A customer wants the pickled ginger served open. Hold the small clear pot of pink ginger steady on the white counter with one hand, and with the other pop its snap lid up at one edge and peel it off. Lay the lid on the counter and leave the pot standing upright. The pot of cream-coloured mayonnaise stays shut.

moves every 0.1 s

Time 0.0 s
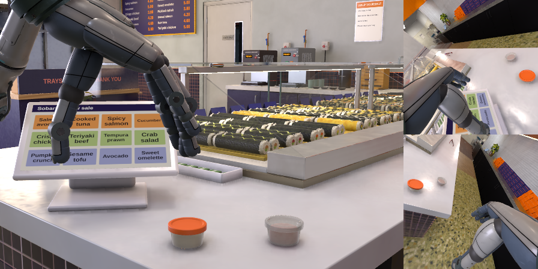C509 R482520363500600501594500533093t515490622i521603619m504605623r487605619l472601598e394470295 L460504483500600500406500466093t515510622i521397619m504395623r487394619l472398598e387523501

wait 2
Li501500500r500508502l500502501
Li502500500m501500500r500536501l501519507
Li502500500m502500500r501558485l504543503
Lr503559464l508559481
Lr504536463l509546467
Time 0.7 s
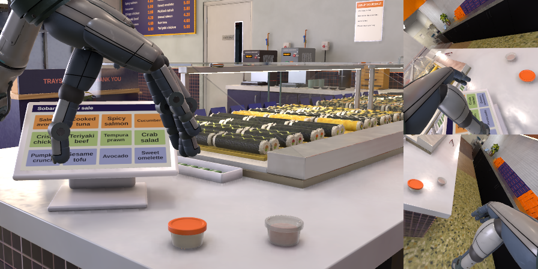C509 R482520363500600501594500533093t515490622i521603619m504605623r487605619l472601598e394470295 L460504483500600500406500466093t515510622i523397619m506395623r489454606l476444601e387523501

Lr502514474l506524471
Lr501502490l502506489
Lr501501495l501501498
Rm500499500 Ll501501498
Ri498500500m500485501r500493502l500498501 Lr500501497
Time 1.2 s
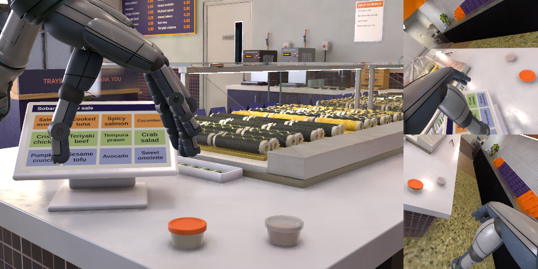C509 R482520363500600501594500533093t515490622i521603619m504604623r487605620l472601598e394470295 L460504483500600500406500466093t515510622i523397619m506395623r492468580l481468573e387523501

Ri496500500m500461494r500464501l501481507 Ll501500498
Ri495500500m501443477r501442485l504457503
Rm502451466r503441464l509441481
Rm502473472r504464463l509454467
Rm501490485r503486474
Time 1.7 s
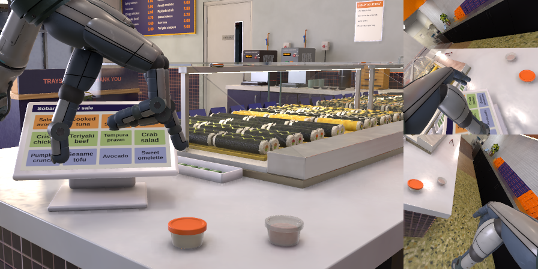C509 R482520363500600501594500533066t515490622i516603619m506538591r491533587l480536580e394470295 L460504483500600500406500466093t515510622i523397619m506395623r491468578l481468571e387523501

Rm501497494l503494489
Rt500501500i500499500r500499495l502498495 Lt500499500i500501500m500501500
R501502503499498498500t500512500i499489503r500499497l501499497 L502501499t500489500i500510503m500511500
R503505508498495496500t500512500i499490503 L504501498500501500500t500491502i500503502m500504501r500501499l501500499
R505508513496491493500t500511500 L509503496500504500500t500496500i500502501m500504500
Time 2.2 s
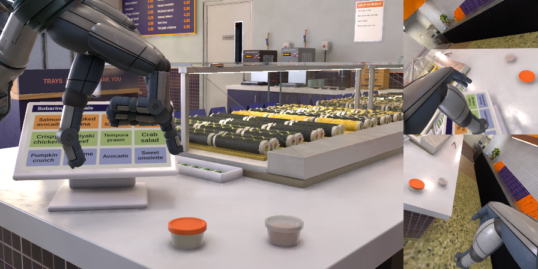C509 R483521365504600499592496538049t515501622i515594621m507536587r491531579l482532571e395470295 L461505483500600500405500467085t515502623i523402621m506401624r491469578l481468571e388523500

R506511518495487491500t500512500i500490502r500500499 L514506494500506500500t500498500i500503501m500504500l501500500
R507512520495486489500t500504500i500496501m500500499r500500499l501500499 L520508492500507500500t500500499m500503499
R507513521495485489500t501513499i501486501m500499496r500499496l501499497 L526510489500509499500t500498499i500504501m500503500
R507513521494485489500t500500499i500496501m499500500r500500499l501500500 L530511486499511499500t500495500i500503501m500503500l501500500
R508514520494485488500t500499500m500500501e511504507 L532512485499512499500t500483500i500509501m500509500r500501497l501500497
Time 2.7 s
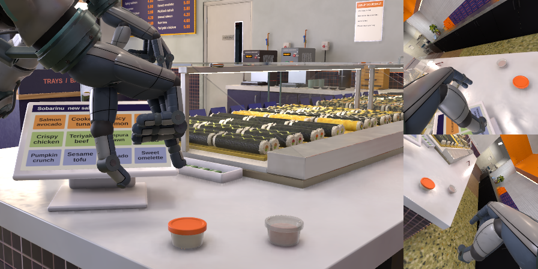C509 R487528376526596491577485562033t516511622i515583623m506536585r492531577l482532569e399471299 L474509476500600500401500484075t515497622i523407622m506407623r492469578l482468570e390520500

R508514520495486488500t499498500l500501502e511505506 L534513485500513499500t500495501i500503501m500503500r500500499l501500500
R507513520495486489500t500500501i500498500 L534513485500513499500t500505500i500497500m501497500r500499501
R507513519495485489500t501510499i501487500m500499498r500499498l501500498 L534513485500513499500t500509499l500499502
R507513519495485489500t500501500i499500500m500500501r499500500l501500500 L534513485499512499500m500497500
R508513519495486489500i500505500 L534513485499512499500
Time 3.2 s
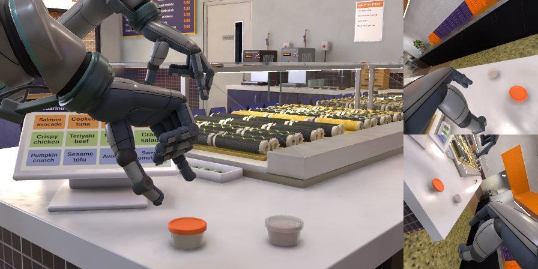C509 R492535386548587492553479582029t515514622i515579623m507536586r491531577l482532570e405473304 L493517468500600499400500508077t515498622i523407622m506406623r492468578l481468571e398514497

R508514520494486489500r500500501 L535513485500513499500
R508514519494485489500i500503500 L535513485500513499500
R508514519495485488500 L534514485500513499500
R508513519495485488500 L532516485500512499500
R508513519495486489500 L531518486499512499500
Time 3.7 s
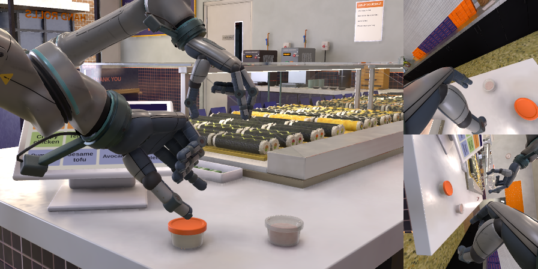C509 R498542397567574498523481595034t515511622i515584623m507536587r491531578l482532570e413479308 L511524460501600499405501531077t515499622i523407622m506406623r492468578l481467571e409509491

R508513519495485489500 L528521488499512499500
R508514519495485489500 L525524490500511498500
R508514519494486488500 L523525490500510498500
R509514518494486488500 L521526490500509499500
R510516518495485489500 L520527491500509500500
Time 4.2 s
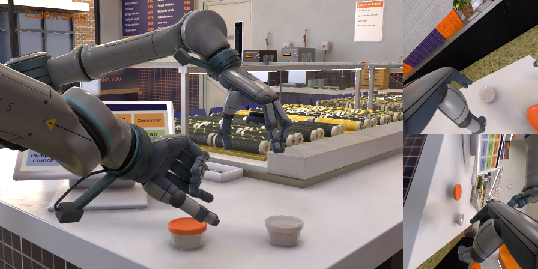C509 R503549408580559511494490599034t515511622i515584623m507536587r491531578l482532570e422490311 L524538454501600499413502549077t515499622i523407622m506406623r492468578l481467571e420510484

R511519518495485489500 L520527491499510499500
R513523518495485489500 L521527491499509499500
R515526519494485489500 L520526492500509499500
R516527518494486489500 L518523492500508499500
R516528517495486489500e510527521 L514519494500506500500
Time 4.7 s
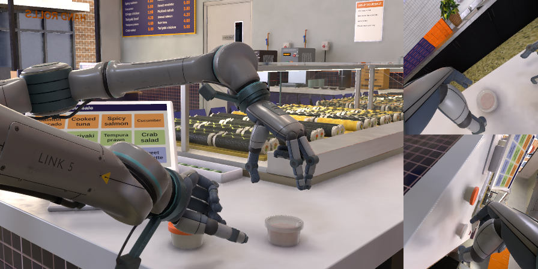C509 R511562418585544528466506594034t515511622i515584623m507536587r491531578l482532570e430505318 L534552449502600498423503563077t515499622i523407622m506406623r492468578l481467571e430514474

R513523513496489491500e507520521 L510513496500504500500
R509515510497492493500e504513517 L506508497500503499500
R505507505e501506509 L503503498500502499500
R501503502500498499500
hold
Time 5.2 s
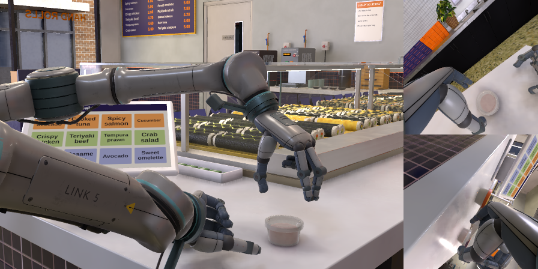C509 R515568422585538536457512589034t515511622i515584623m507536587r491531578l482532570e432511326 L536555448502600498425503567077t515499622i523407622m506406623r492468578l481467571e434516470

L500500500
hold
L499503500
L498507498
L497512497
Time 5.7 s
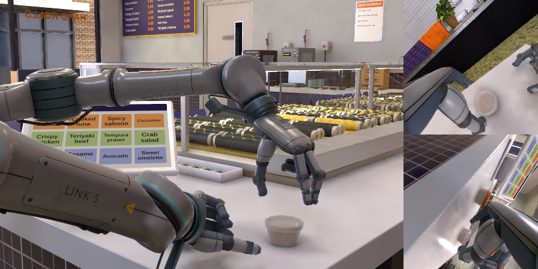C509 R515568422585538536457512589034t515511622i515584623m507536587r491531578l482532570e432511326 L536557447502600498425503566077t515499622i523407622m506406623r492468578l481467571e434517471

L497518495
L497520496
L498518498t500499500i500501500m500501500
L499514500t500496500i500505501m500504500
L500512499t500496500i500504501
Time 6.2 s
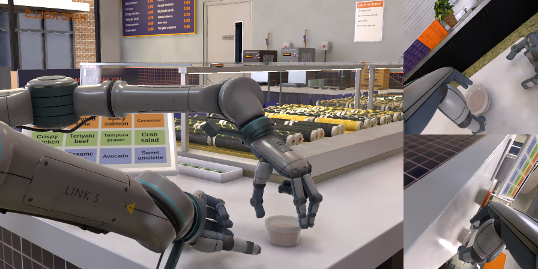C509 R515568422585538536457512589034t515511622i515584623m507536587r491531578l482532570e432511326 L535566446502600498425503566072t515496622i523410623m506408623r492468578l481467571e432520473

L500508499t500496501i500508501m500504500
Lt500496500i500505500m500504500
Li500502500m500505500
Lt500497500i500497500m500505500
Lt500502500m500505500
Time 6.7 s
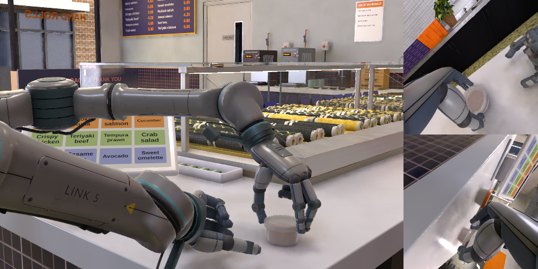C509 R515568422585538536457512589034t515511622i515584623m507536587r491531578l482532570e432511326 L535567446502600498425503567064t515492622i523412623m506414623r492468578l481467571e432521473

Lt500501500i500501500m500501500
Lt500487499i500508500m500505499r500501498l501501498
Lt501475497i499513500m500511498r500501496l501501496
L500498499t502469495i499515500m500516497r500501496l502501496
L499494496r500501496l502500496
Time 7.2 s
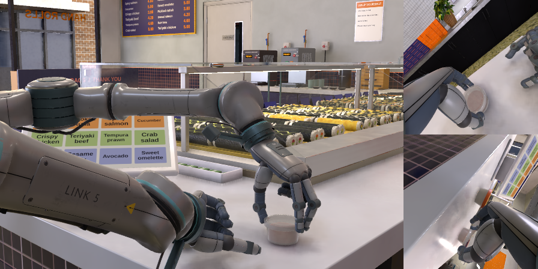C509 R515568422585538536457512589034t515511622i515584623m507536587r491531578l482532570e432511326 L535567446502600498425503566059t516490622i524416623m506416623r492469575l483469567e432521473

L495493489500501500500t502470493i499516499m500518496r500501496l502500496
L490494481500503500500r500501496l501501496
L487496475500505500500r500501496l501501496
L485498471500506500500r500501496l501501496
L487501474500505500500r500501496
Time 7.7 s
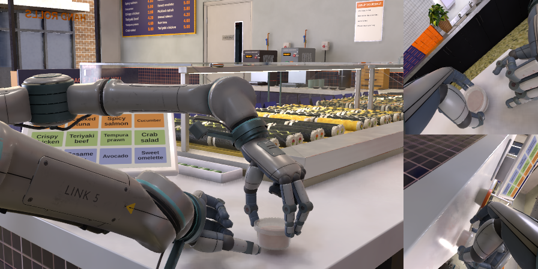C509 R515568422585538536457512589034t515511622i515584623m507536587r491531578l482532570e432511326 L528565433502600498431503572058t516490622i524417623m506416623r492471569l484470560e430519476

L491503482500504501500r500501496l500500498
L495505489r500500496l500499498
L497506492
L498505496
Lt501470493r500500497
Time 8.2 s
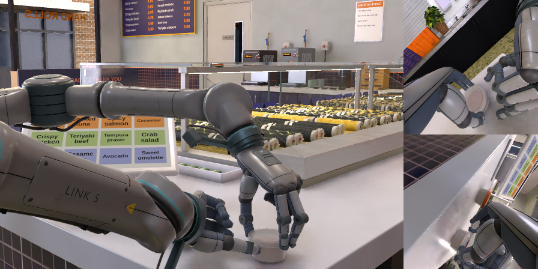C509 R515568422585538536457512589034t515511622i515584623m507536587r491531578l482532570e432511326 L526567428502600498433503574058t516490623i524417623m506416623r492471566l483469557e430520476

hold
hold
R503501500
R507503501
R512506503e500503517
R515507505
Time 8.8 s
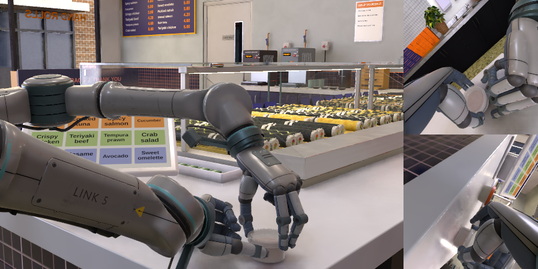C509 R519570423585538536457512589034t515511622i515584623m507536587r491531578l482532570e432512330 L526567428501600498432503574058t516490623i524417623m506416623r492471564l483469557e430520476

R515505506
R512504505t500505500i500496500
R509502504500501500500
R507500503i500496500
R504500502i499500500
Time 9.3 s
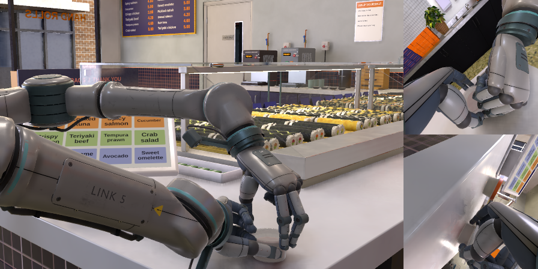C509 R524571426585538536457512590027t515516622i515580623m507536586r491531578l482532570e432515338 L526567429502600498432503574058t514489622i524417623m506416623r492471564l483469557e430520476

R503500500
Rt500501500
Rt500500499i500497500m500500501r500500499 Lt505470493m500519496
Rt500507499i501490500m500499498r500499497l501500498
Rt501515497i502482499m500498496r500499496l501499496
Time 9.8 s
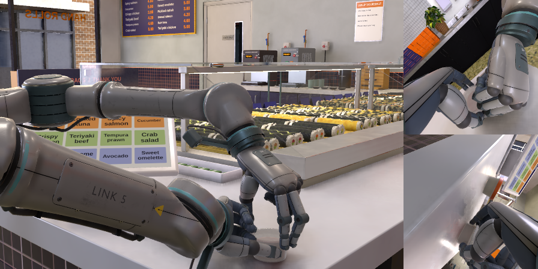C509 R524571426585538536457512590024t515518622i515579623m507535584r491531577l482532569e432516339 L526567429502600498432503574058t514489622i524417623m506416623r492471564l483469557e430520476

Rt501519496i502479498m500498496r500499496l502499496
Rm500498496r500499496l502499496
Ri502479497m500499496r500499496l502500496 L499501500500500500500
Rm500499496r500499496l501499496
Rm500499496r500499496l501499496
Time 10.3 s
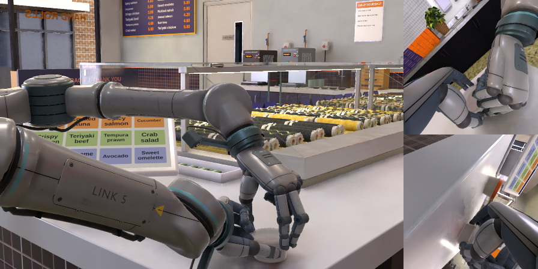C509 R524571426585538536457511590021t516519622i515578623m507533578r492529572l484530562e432516339 L526567429502600498433503574058t515489622i524417623m506416623r492471564l483469557e430520476

Rm500499496r500499496l500500497 L499500500
Rm500499496r500499496l500500498 L499500500501500502500
Rm500499496r500499496l500500498 L499499499503500503500
L500499499504500504500
Rm500500498r500500497l500501499 L500498499504500504500t505470492i498516499
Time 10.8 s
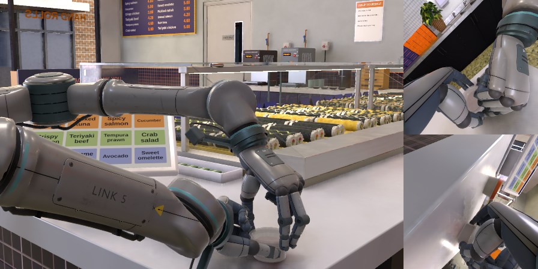C509 R524571426585538536457511590020t516519622i515578623m507531572r492528567l483530558e432516339 L526567429498600502433498574058t515489622i524417623m506416623r492471564l483469557e431519474

L500498499505500504500
Rm500501498r500500497l500501499 L500499499505500505500
L500499499504500504500
L500499499504500503500
L500500499503500503500t501471493
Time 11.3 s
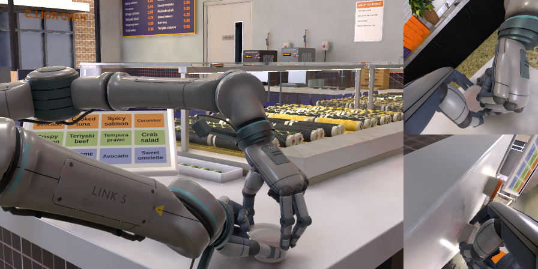C509 R524571426585538536457512590021t516519622i515578623m507532570r492528564l483531556e432516339 L526566428492599509433488573058t518489622i523416623m506416623r492471564l483469557e434516470

L500500499502500503500
hold
hold
hold
R500500499t499515496i502482498r500501498 L500497500499500499500t501476495i499514500m500514498
Rt499513497i502484498 L500494502498500498500t500479496i499512500m500513498
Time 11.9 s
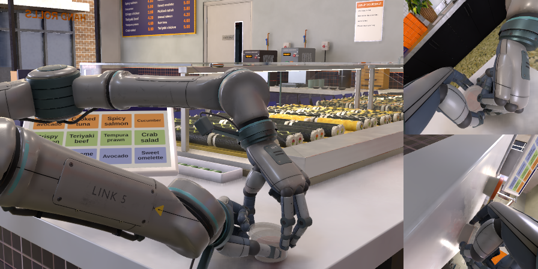C509 R524571426585538536457512590021t515519622i515577623m507532570r492528564l483531556e432516339 L527565428491599510433486573058t517489622i523416623m506416623r492471564l483469557e435515468

R499500499i502485498l501500501 L501490507497500497500t500482497i499511500m501511499
R498500499t501509498i501489499 L501488513496500497500t500483497
Rt502503500i500497500r499500500l500500501 L500492522496500497500t499485497i499510500
Rt500493501i499507500r500499500l499500500 L498497530497500497500
R500499500t500489501i499510500 L494502534497500497500t499486498i499509500
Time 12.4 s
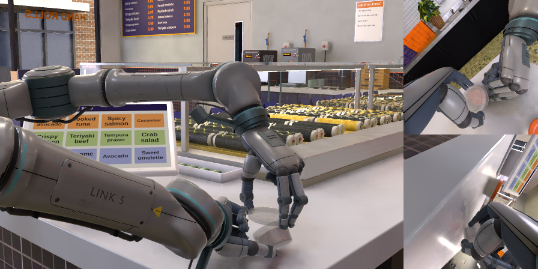C509 R524571425586538535458512590016t515523621i516574623m507532570r492528564l482531556e432515338 L527561437496600504433495574059t516489622i523415623m507415623r492471564l483469557e431516474

R498499499t500490501i499509500 L489505534497500497500t500487498m500511498
R497498497t500482501i500518498m500501508r500501505l500500502 L486506534497500497500
R495495494t500476501i500528494m500502509r500501506l500500506 L486508533498500498500m500510498
R493491488t500479500i500519496m500502509r499501509l500501509 L488511529499500499500
R490486484i500507498m499503508r499502508 L490515524m500510499
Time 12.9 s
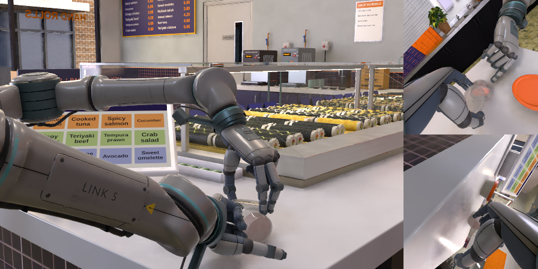C509 R521568422586538535458512590060t514494623i515604618m507534579r492529570l482531562e432512332 L521562454503600498433504574060t516489622i523415623m507415623r492471564l483469557e421519485

R489479480m499502507r499503507l500501506 L493521518500500501500t499488498i499509500
R489475477m500502505l500501505 L496527513
R490475479m500501503l500500504 L497527508t499490499
R491477480r500500501l500500502 L499515504
R493484485 L499509502t499488498i500505500m500511498
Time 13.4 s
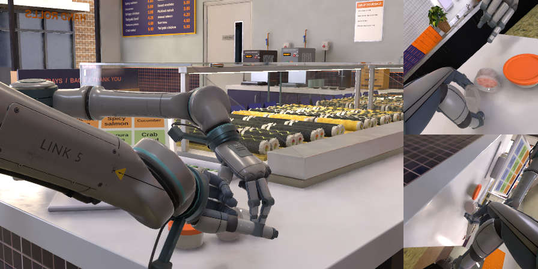C509 R515556410586538535458512590065t514490622i515603619m506536586r491531578l482532569e428498319 L519571460502600497433504574058t516490622i523418623m507415623r492471564l483469557e419522487

R496490491l500500501 L500509502501500500500
R499496497
Rl500500501 Lt501488499i499509500m500504500
L500500500t501491500i500507500m500504500
Lt501494500i500505500m500504500
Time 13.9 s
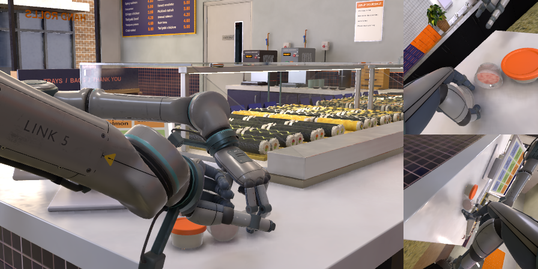C509 R514553408585538536457512590065t514490622i515603619m506536587r491531578l482532570e426496317 L519573460502600498433503574033t516475620i523427623m506427622r492471564l483469557e419523487

Lt499506501i501504500m500502501r499497513l499499514
Lt499501501i501504500m500502501
Lt499499501i500504500m500503501
Li500504500m500504500
Lt500496500i500505500m500504500
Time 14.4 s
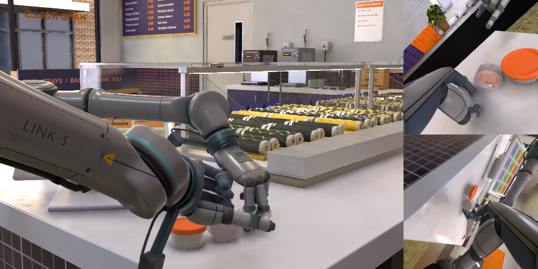C509 R514553408585538535457512590065t514490622i515603619m506536587r491531578l482532570e426496317 L519573460502600498433503574027t515474622i524433623m506432623r491468578l482468570e419523487

Lt500496500i500505500m500505500
Lt500496500i500505499m500504500
Lt500496500i500505499m500504500
Lt500496500m500505500
Lt500496500i500501500
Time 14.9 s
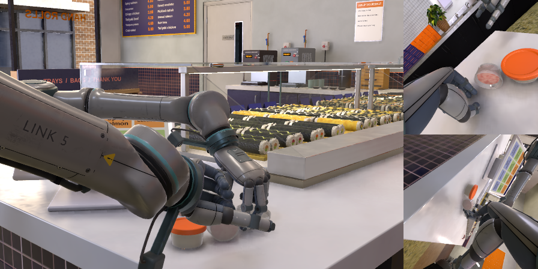C509 R514553408585538535457512590065t514490622i515603619m506536587r491531578l482532570e426496317 L519573460502600498433503574015t515470622i524440622m506438623r491468578l482468570e419523487

Lt500496500m500505500
Lt500495500m500505500
Lt500495500i500501500m500505500
Lt500495500i500496501m500505500
Lt500495500m500504500
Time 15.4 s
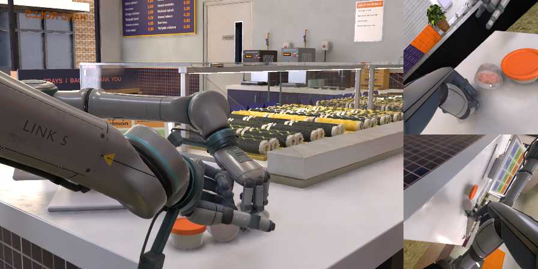C509 R514553408585538535457512590065t514490622i515603619m506536587r491531578l482532570e426496317 L519573460502600498433503574006t515464622i524440622m506446623r491468578l482468570e419523487

Lt500495500
Lt500495500i500499500
Lt500499500i500504499m500497500
R498500497 Lt500518499i500492500m500483500
R495500493 L500500500t500532498i500480500m500471500
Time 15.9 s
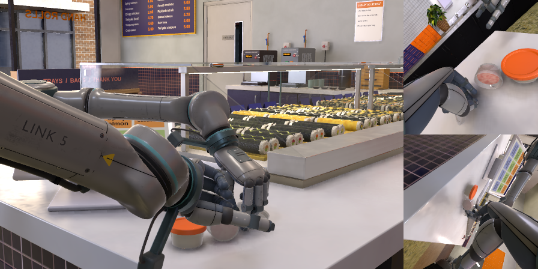C509 R513553407586538535458512590065t514490622i515603619m506536587r491531578l482532570e426495316 L519573460502600498433503574008t515463622i524437623m507443623r491468578l482468570e419523487

R490499485e496499479 Lt500548496i500470499m500469500
R484498477 L500500500t500540494i500479499m500477500
R479498470 Lt502529492i500490499m500486499
R477498467 Lt500499501i500497500
R478498468 Lt498489505
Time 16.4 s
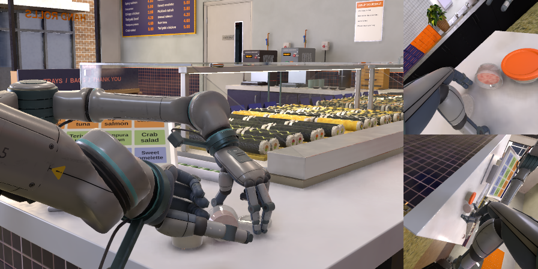C509 R504552394586538535458512590065t514490622i515603619m506536587r491531578l482532570e421494300 L519573460502600498433503574090t516513617i524408622m507407623r491468578l482468570e419523487

R479499471 Lt497486505
R484499478 Lt500491502
R490500485 Lt502496500
R496501493 Lt501497500
Lt500499500
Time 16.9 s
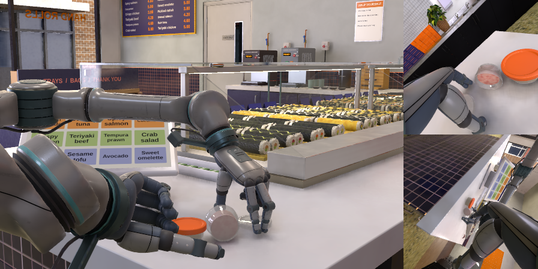C509 R497552384586538535458512590065t514490622i515603619m506536587r491531578l482532570e414492289 L519573460502600498433503574076t515498622i524407622m507407622r491468578l482468570e419523487

R500500500
L500500500
hold
L501496500
L501491500t500498500i500502500m500503500
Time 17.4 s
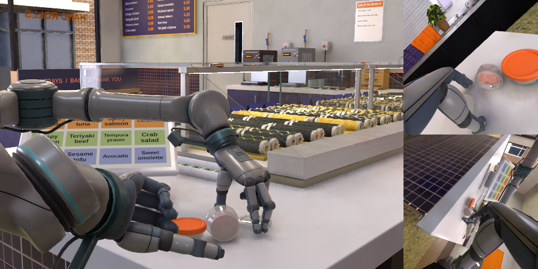C509 R497552384586538535458512590065t514490622i515603619m506536587r491531578l482532570e414492289 L519572460502600498433503574076t515498622i524407622m507407622r491468578l482468570e419522487

L502482499t500488500i500512501m500513500
L503473498501501500500i500509501
L501473495503505502500t500490500i500507500m500505500
L498481491506511503500i500504500m500504500
L496488488508514504500i500504500
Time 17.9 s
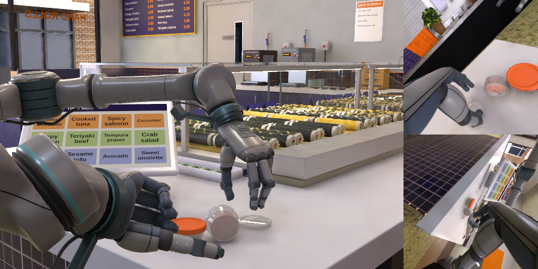C509 R497552384586538535458512590065t514490622i515603619m506536587r491531578l482532570e414492289 L519561458500600502439498579051t515485622i524419623m507418623r491468578l482468570e422518484

L495492488509515505500t500503500i500502500m500503500
L494492488510516505500t500505500m500501500
L493492487510516505500t500498500i500502500m500502500e512494485
L493492487509515504500t500499500i500501500m499500500e512493486
L494494487509515505500t500495499i500502500m500502500
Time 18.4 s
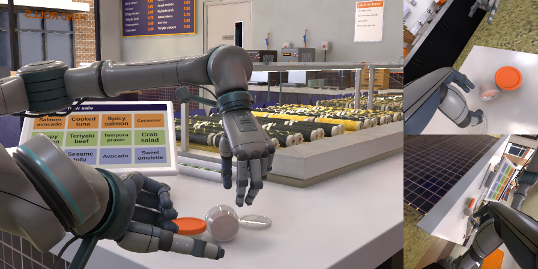C509 R497552384586538535458512590065t514490622i515603619m506536587r491531578l482532570e414492289 L515556452495598521465478591049t515485622i524422623m506422623r491468578l482468570e429513476

L494495488510515505500t500499500i500499500m500499500
L493499489512513505500
L492506490514509505500
L491512493516504504500
L492515496516501503500
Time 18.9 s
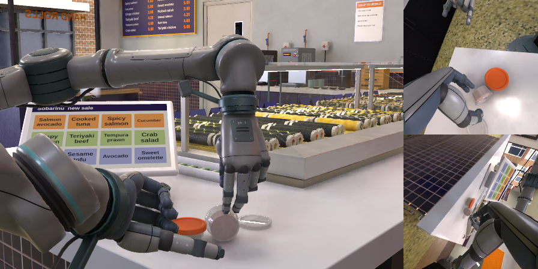C509 R497552384586538535458512590065t514490622i515603619m506536587r491531578l482532570e414492289 L511557448493589545486454588048t515484622i524421623m506421623r491468578l482468570e433508469

L494514497513500502500
L497509498508500501500
hold
hold
L500506500
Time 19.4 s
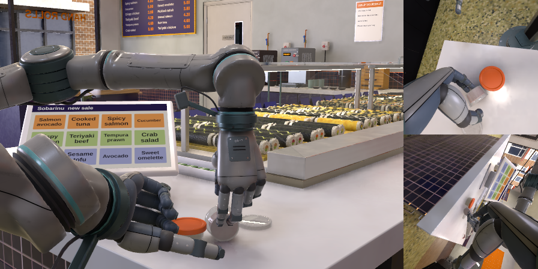C509 R497552384586538535458512590065t514490622i515603619m506536587r491531578l482532570e414492289 L510561447491582557487443581048t515484622i524421623m506421623r491468578l482468570e434507467

L501512500
L501515500
L500514500
L500510499
L500504498500500500500
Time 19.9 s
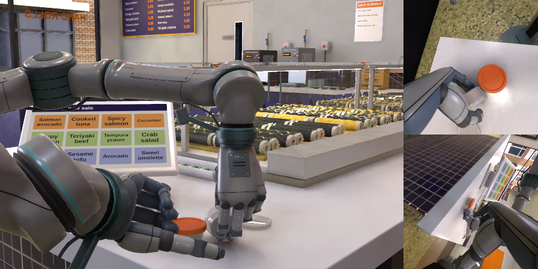C509 R497552384586538535458512590065t514490622i515603619m506536587r491531578l482532570e414492289 L510567447491582556487443581048t515484622i524421623m506421623r491468578l482468570e434510468

L501499494
L501497491
L502496489
L502495488
L502496487
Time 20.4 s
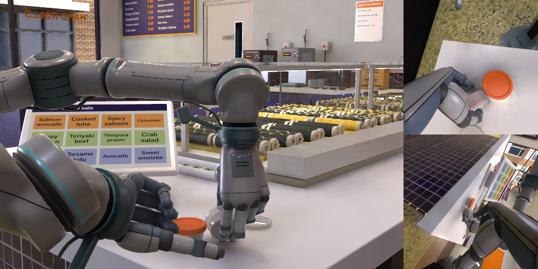C509 R497552384586538535458512590065t514490622i515603619m506536587r491531578l482532570e414492289 L510566442491582557487443581048t515484622i524421623m506421623r491468578l482468570e436509465

L502498488
L502502492
L501504496
L500505497
L500506496
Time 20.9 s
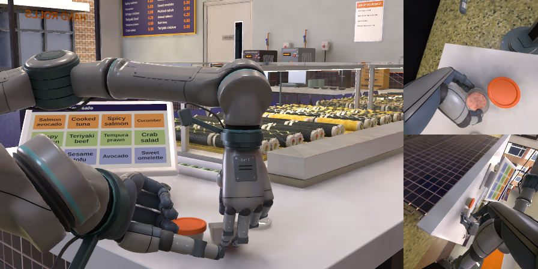C509 R497552384586538535458512590065t514490622i515603619m506536587r491531578l482532570e414492289 L511566438491582557487443581049t515484622i524421623m506421623r491468578l482468570e437510463

L501505495
L501503494
L501501493
L501501494
L501500497
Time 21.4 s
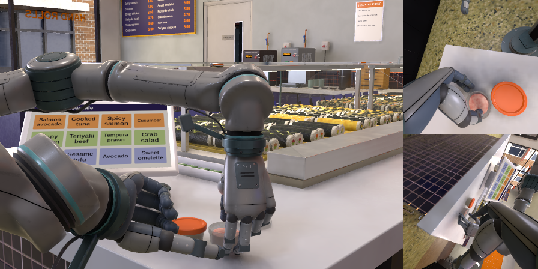C509 R497552384586538535458512590065t514490622i515603619m506536587r491531578l482532570e414492289 L512568435491582557487443581049t515484622i524421623m506421623r491468578l482468570e438510461

hold
L500500500
hold
L500500500499500500500t500506500i500494500m500494500
L499498503496498499500t500511500i500490500m500489500
L499495506491496497500i500491500
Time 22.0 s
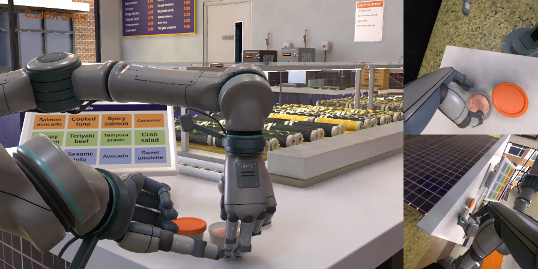C509 R497552384586538535458512590065t514490622i515603619m506536587r491531578l482532570e414492289 L512568435491584554486445582060t515490622i524415623m506415623r491468578l482468570e437511462

L499494508487495496500
L498493510484495496500
L498493511483494495500
L498493510483494495500
L498497509483494495500
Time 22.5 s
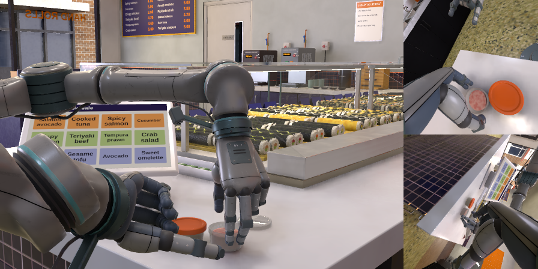C509 R497552384585538535457512590065t514490622i515603619m506536587r491531578l482532570e414492289 L511565439494596527473472592070t515495622i524410623m506410623r491468578l482468570e430515476

L498501507483493495500
L499505506483493496500
L499507505484494496500t500494500i500504500m500505500
L500509503489496497500
L500510501495498498500i500505500m500505500
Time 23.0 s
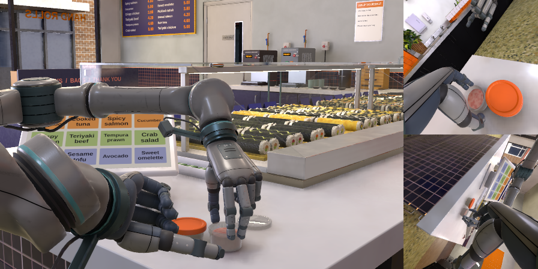C509 R497552384585538535457512590065t514490622i515603619m506536587r491531578l482532570e414492289 L510568441500600499462501593063t515491622i524414623m506414623r491468578l482468570e421522485

L500507500i500506500m500505500
Li500506500m500505500
Lt499498500i500506500m500505500
Lt500497500i500505500m500505500
Lt500496500i500505500m500505500
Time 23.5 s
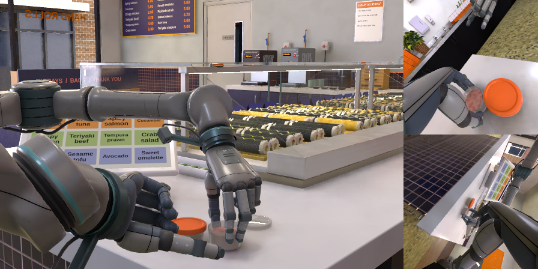C509 R497552384586538535458512590065t514490622i515603619m506536587r491531578l482532570e414492289 L510569441501600498462503592052t515488622i524421623m506421623r491468578l482468570e421522485

Lt500500499i499500500m500500501
Lt500493499i499503500m500502500r500501499l501500500
Lt501485498i499506500m500506499r500501496l501500497
Lt501480497i499510499m500509497l502501496
Lt501482497r500501496l502501496
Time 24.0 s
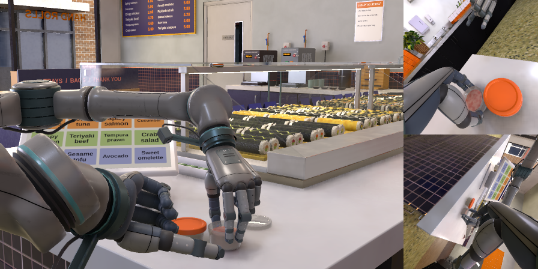C509 R497552384586538535458512590065t514490622i515603619m506536587r491531578l482532570e414492289 L510570441501600498462503592049t515486622i523422623m506422623r492469575l483469567e421522485

Lt501481497i499511499m500511498r500501496l502501496
L503497500t501480496r500501496l501501496
L507494501r500501496l501501496
L515494503499497500500r500501496l501500497
L523496504500494500500r500501496
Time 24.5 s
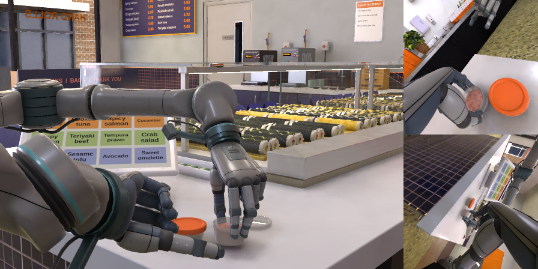C509 R497552384586538535458512590065t514490622i515603619m506536587r491531578l482532570e414492289 L514568442501600497460503592049t515486622i524423623m507422623r492471570l484470561e423522483

L529499506500492500500m499510497r500501496l500500498
L531500506500491500500
L530501505500491500500r500500496l500499499
L527501505500492499500
L520502504500494499500
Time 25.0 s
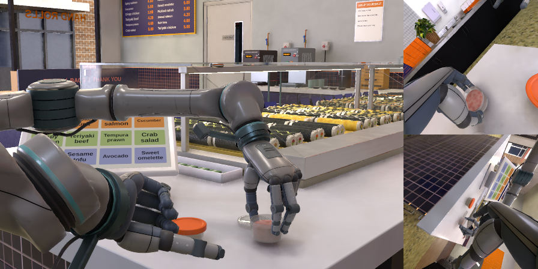C509 R497552384586538535458512590065t514490622i515603619m506536587r491531578l482532570e414492289 L530568444501600497446503584049t515486622i524423623m506422623r492471566l483470558e434522472

L513504503501496500500r500500497l500499499
L509505502
L506505501
L503503500500500499500
hold
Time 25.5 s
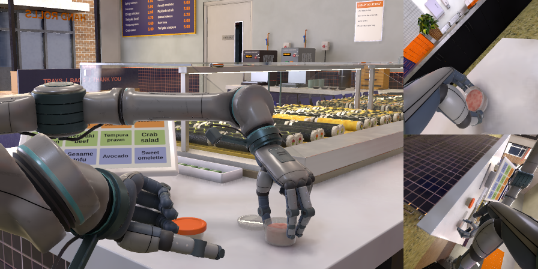C509 R497552384586538535458512590065t514490622i515603619m506536587r491531578l482532570e414492289 L534569445501600498443503582049t515486622i524423623m506423623r492471564l483469556e437523466

hold
hold
Lt500485497i500508499m500507498
Lt500495500i500503500m500503500
L500500500t500501500i500499500m500499500r500500501
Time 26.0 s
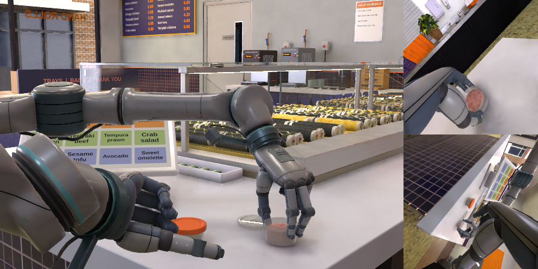C509 R496552384586538535458512590065t514490622i515603619m506536587r491531578l482532570e414492289 L534569445502600498443503582049t515487622i524422623m506422623r492471564l483469556e437523466

L500499500t500503500i499497500m500497500r500500501
L500496501t500505500i500495500m500495500r500500499
L499490500t500516499i499486499m500483500r500499506l499499504
L497480500t500521499i500478496m500476500r499499507l500500505
L494473499i500482496r499499505l500500507
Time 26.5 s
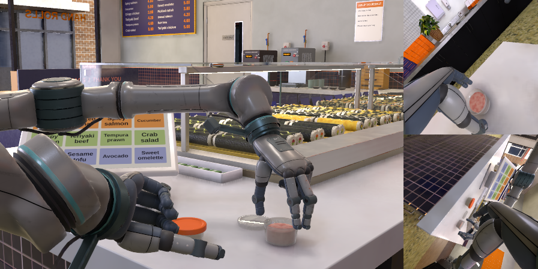C509 R497552384586538535458512590065t514490622i515603619m506536587r491531578l482532570e414492289 L533563445502600498443503582090t515506622i523402621m506400623r492471571l483468561e437521467

L487469498t500507500r499498507l500500510
L479470497r500499503l500500506
L476473498m501499500r500499503l500499505
L476476498r500500502
L482483498
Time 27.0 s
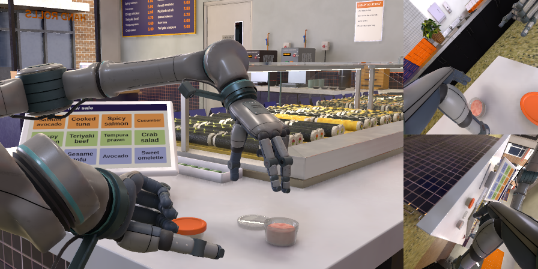C509 R496552384586538535457512590065t514490622i515603619m506536587r491531578l482532570e414492289 L522549444502600498443503582093t515510622i524397619m507395623r491469577l482468569e427515478

L490491499r500500501l500499502
L496496499
hold
Ll500500501
hold
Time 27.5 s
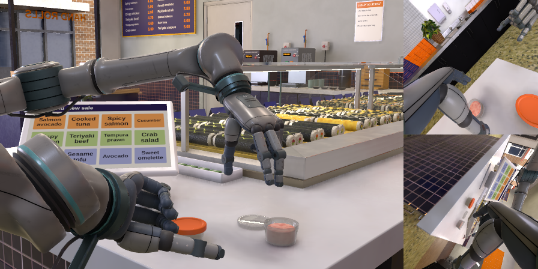C509 R497552384586538535458512590065t514490622i515603619m506536587r491531578l482532570e414492289 L520547444502600498443503582093t515510622i524397619m507394623r491469578l482468570e425514480

hold
hold
hold
hold
hold
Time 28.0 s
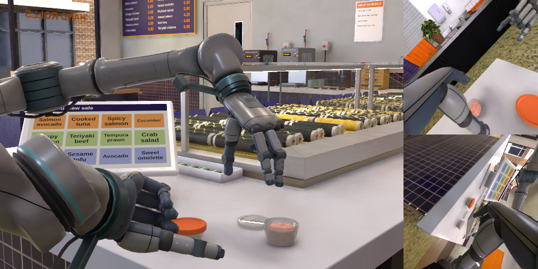C509 R497552384586538535458512590065t514490622i515603619m506536587r491531578l482532570e414492289 L520547444502600498443503582093t515510622i524397619m507394623r491469578l482468570e425514480

done
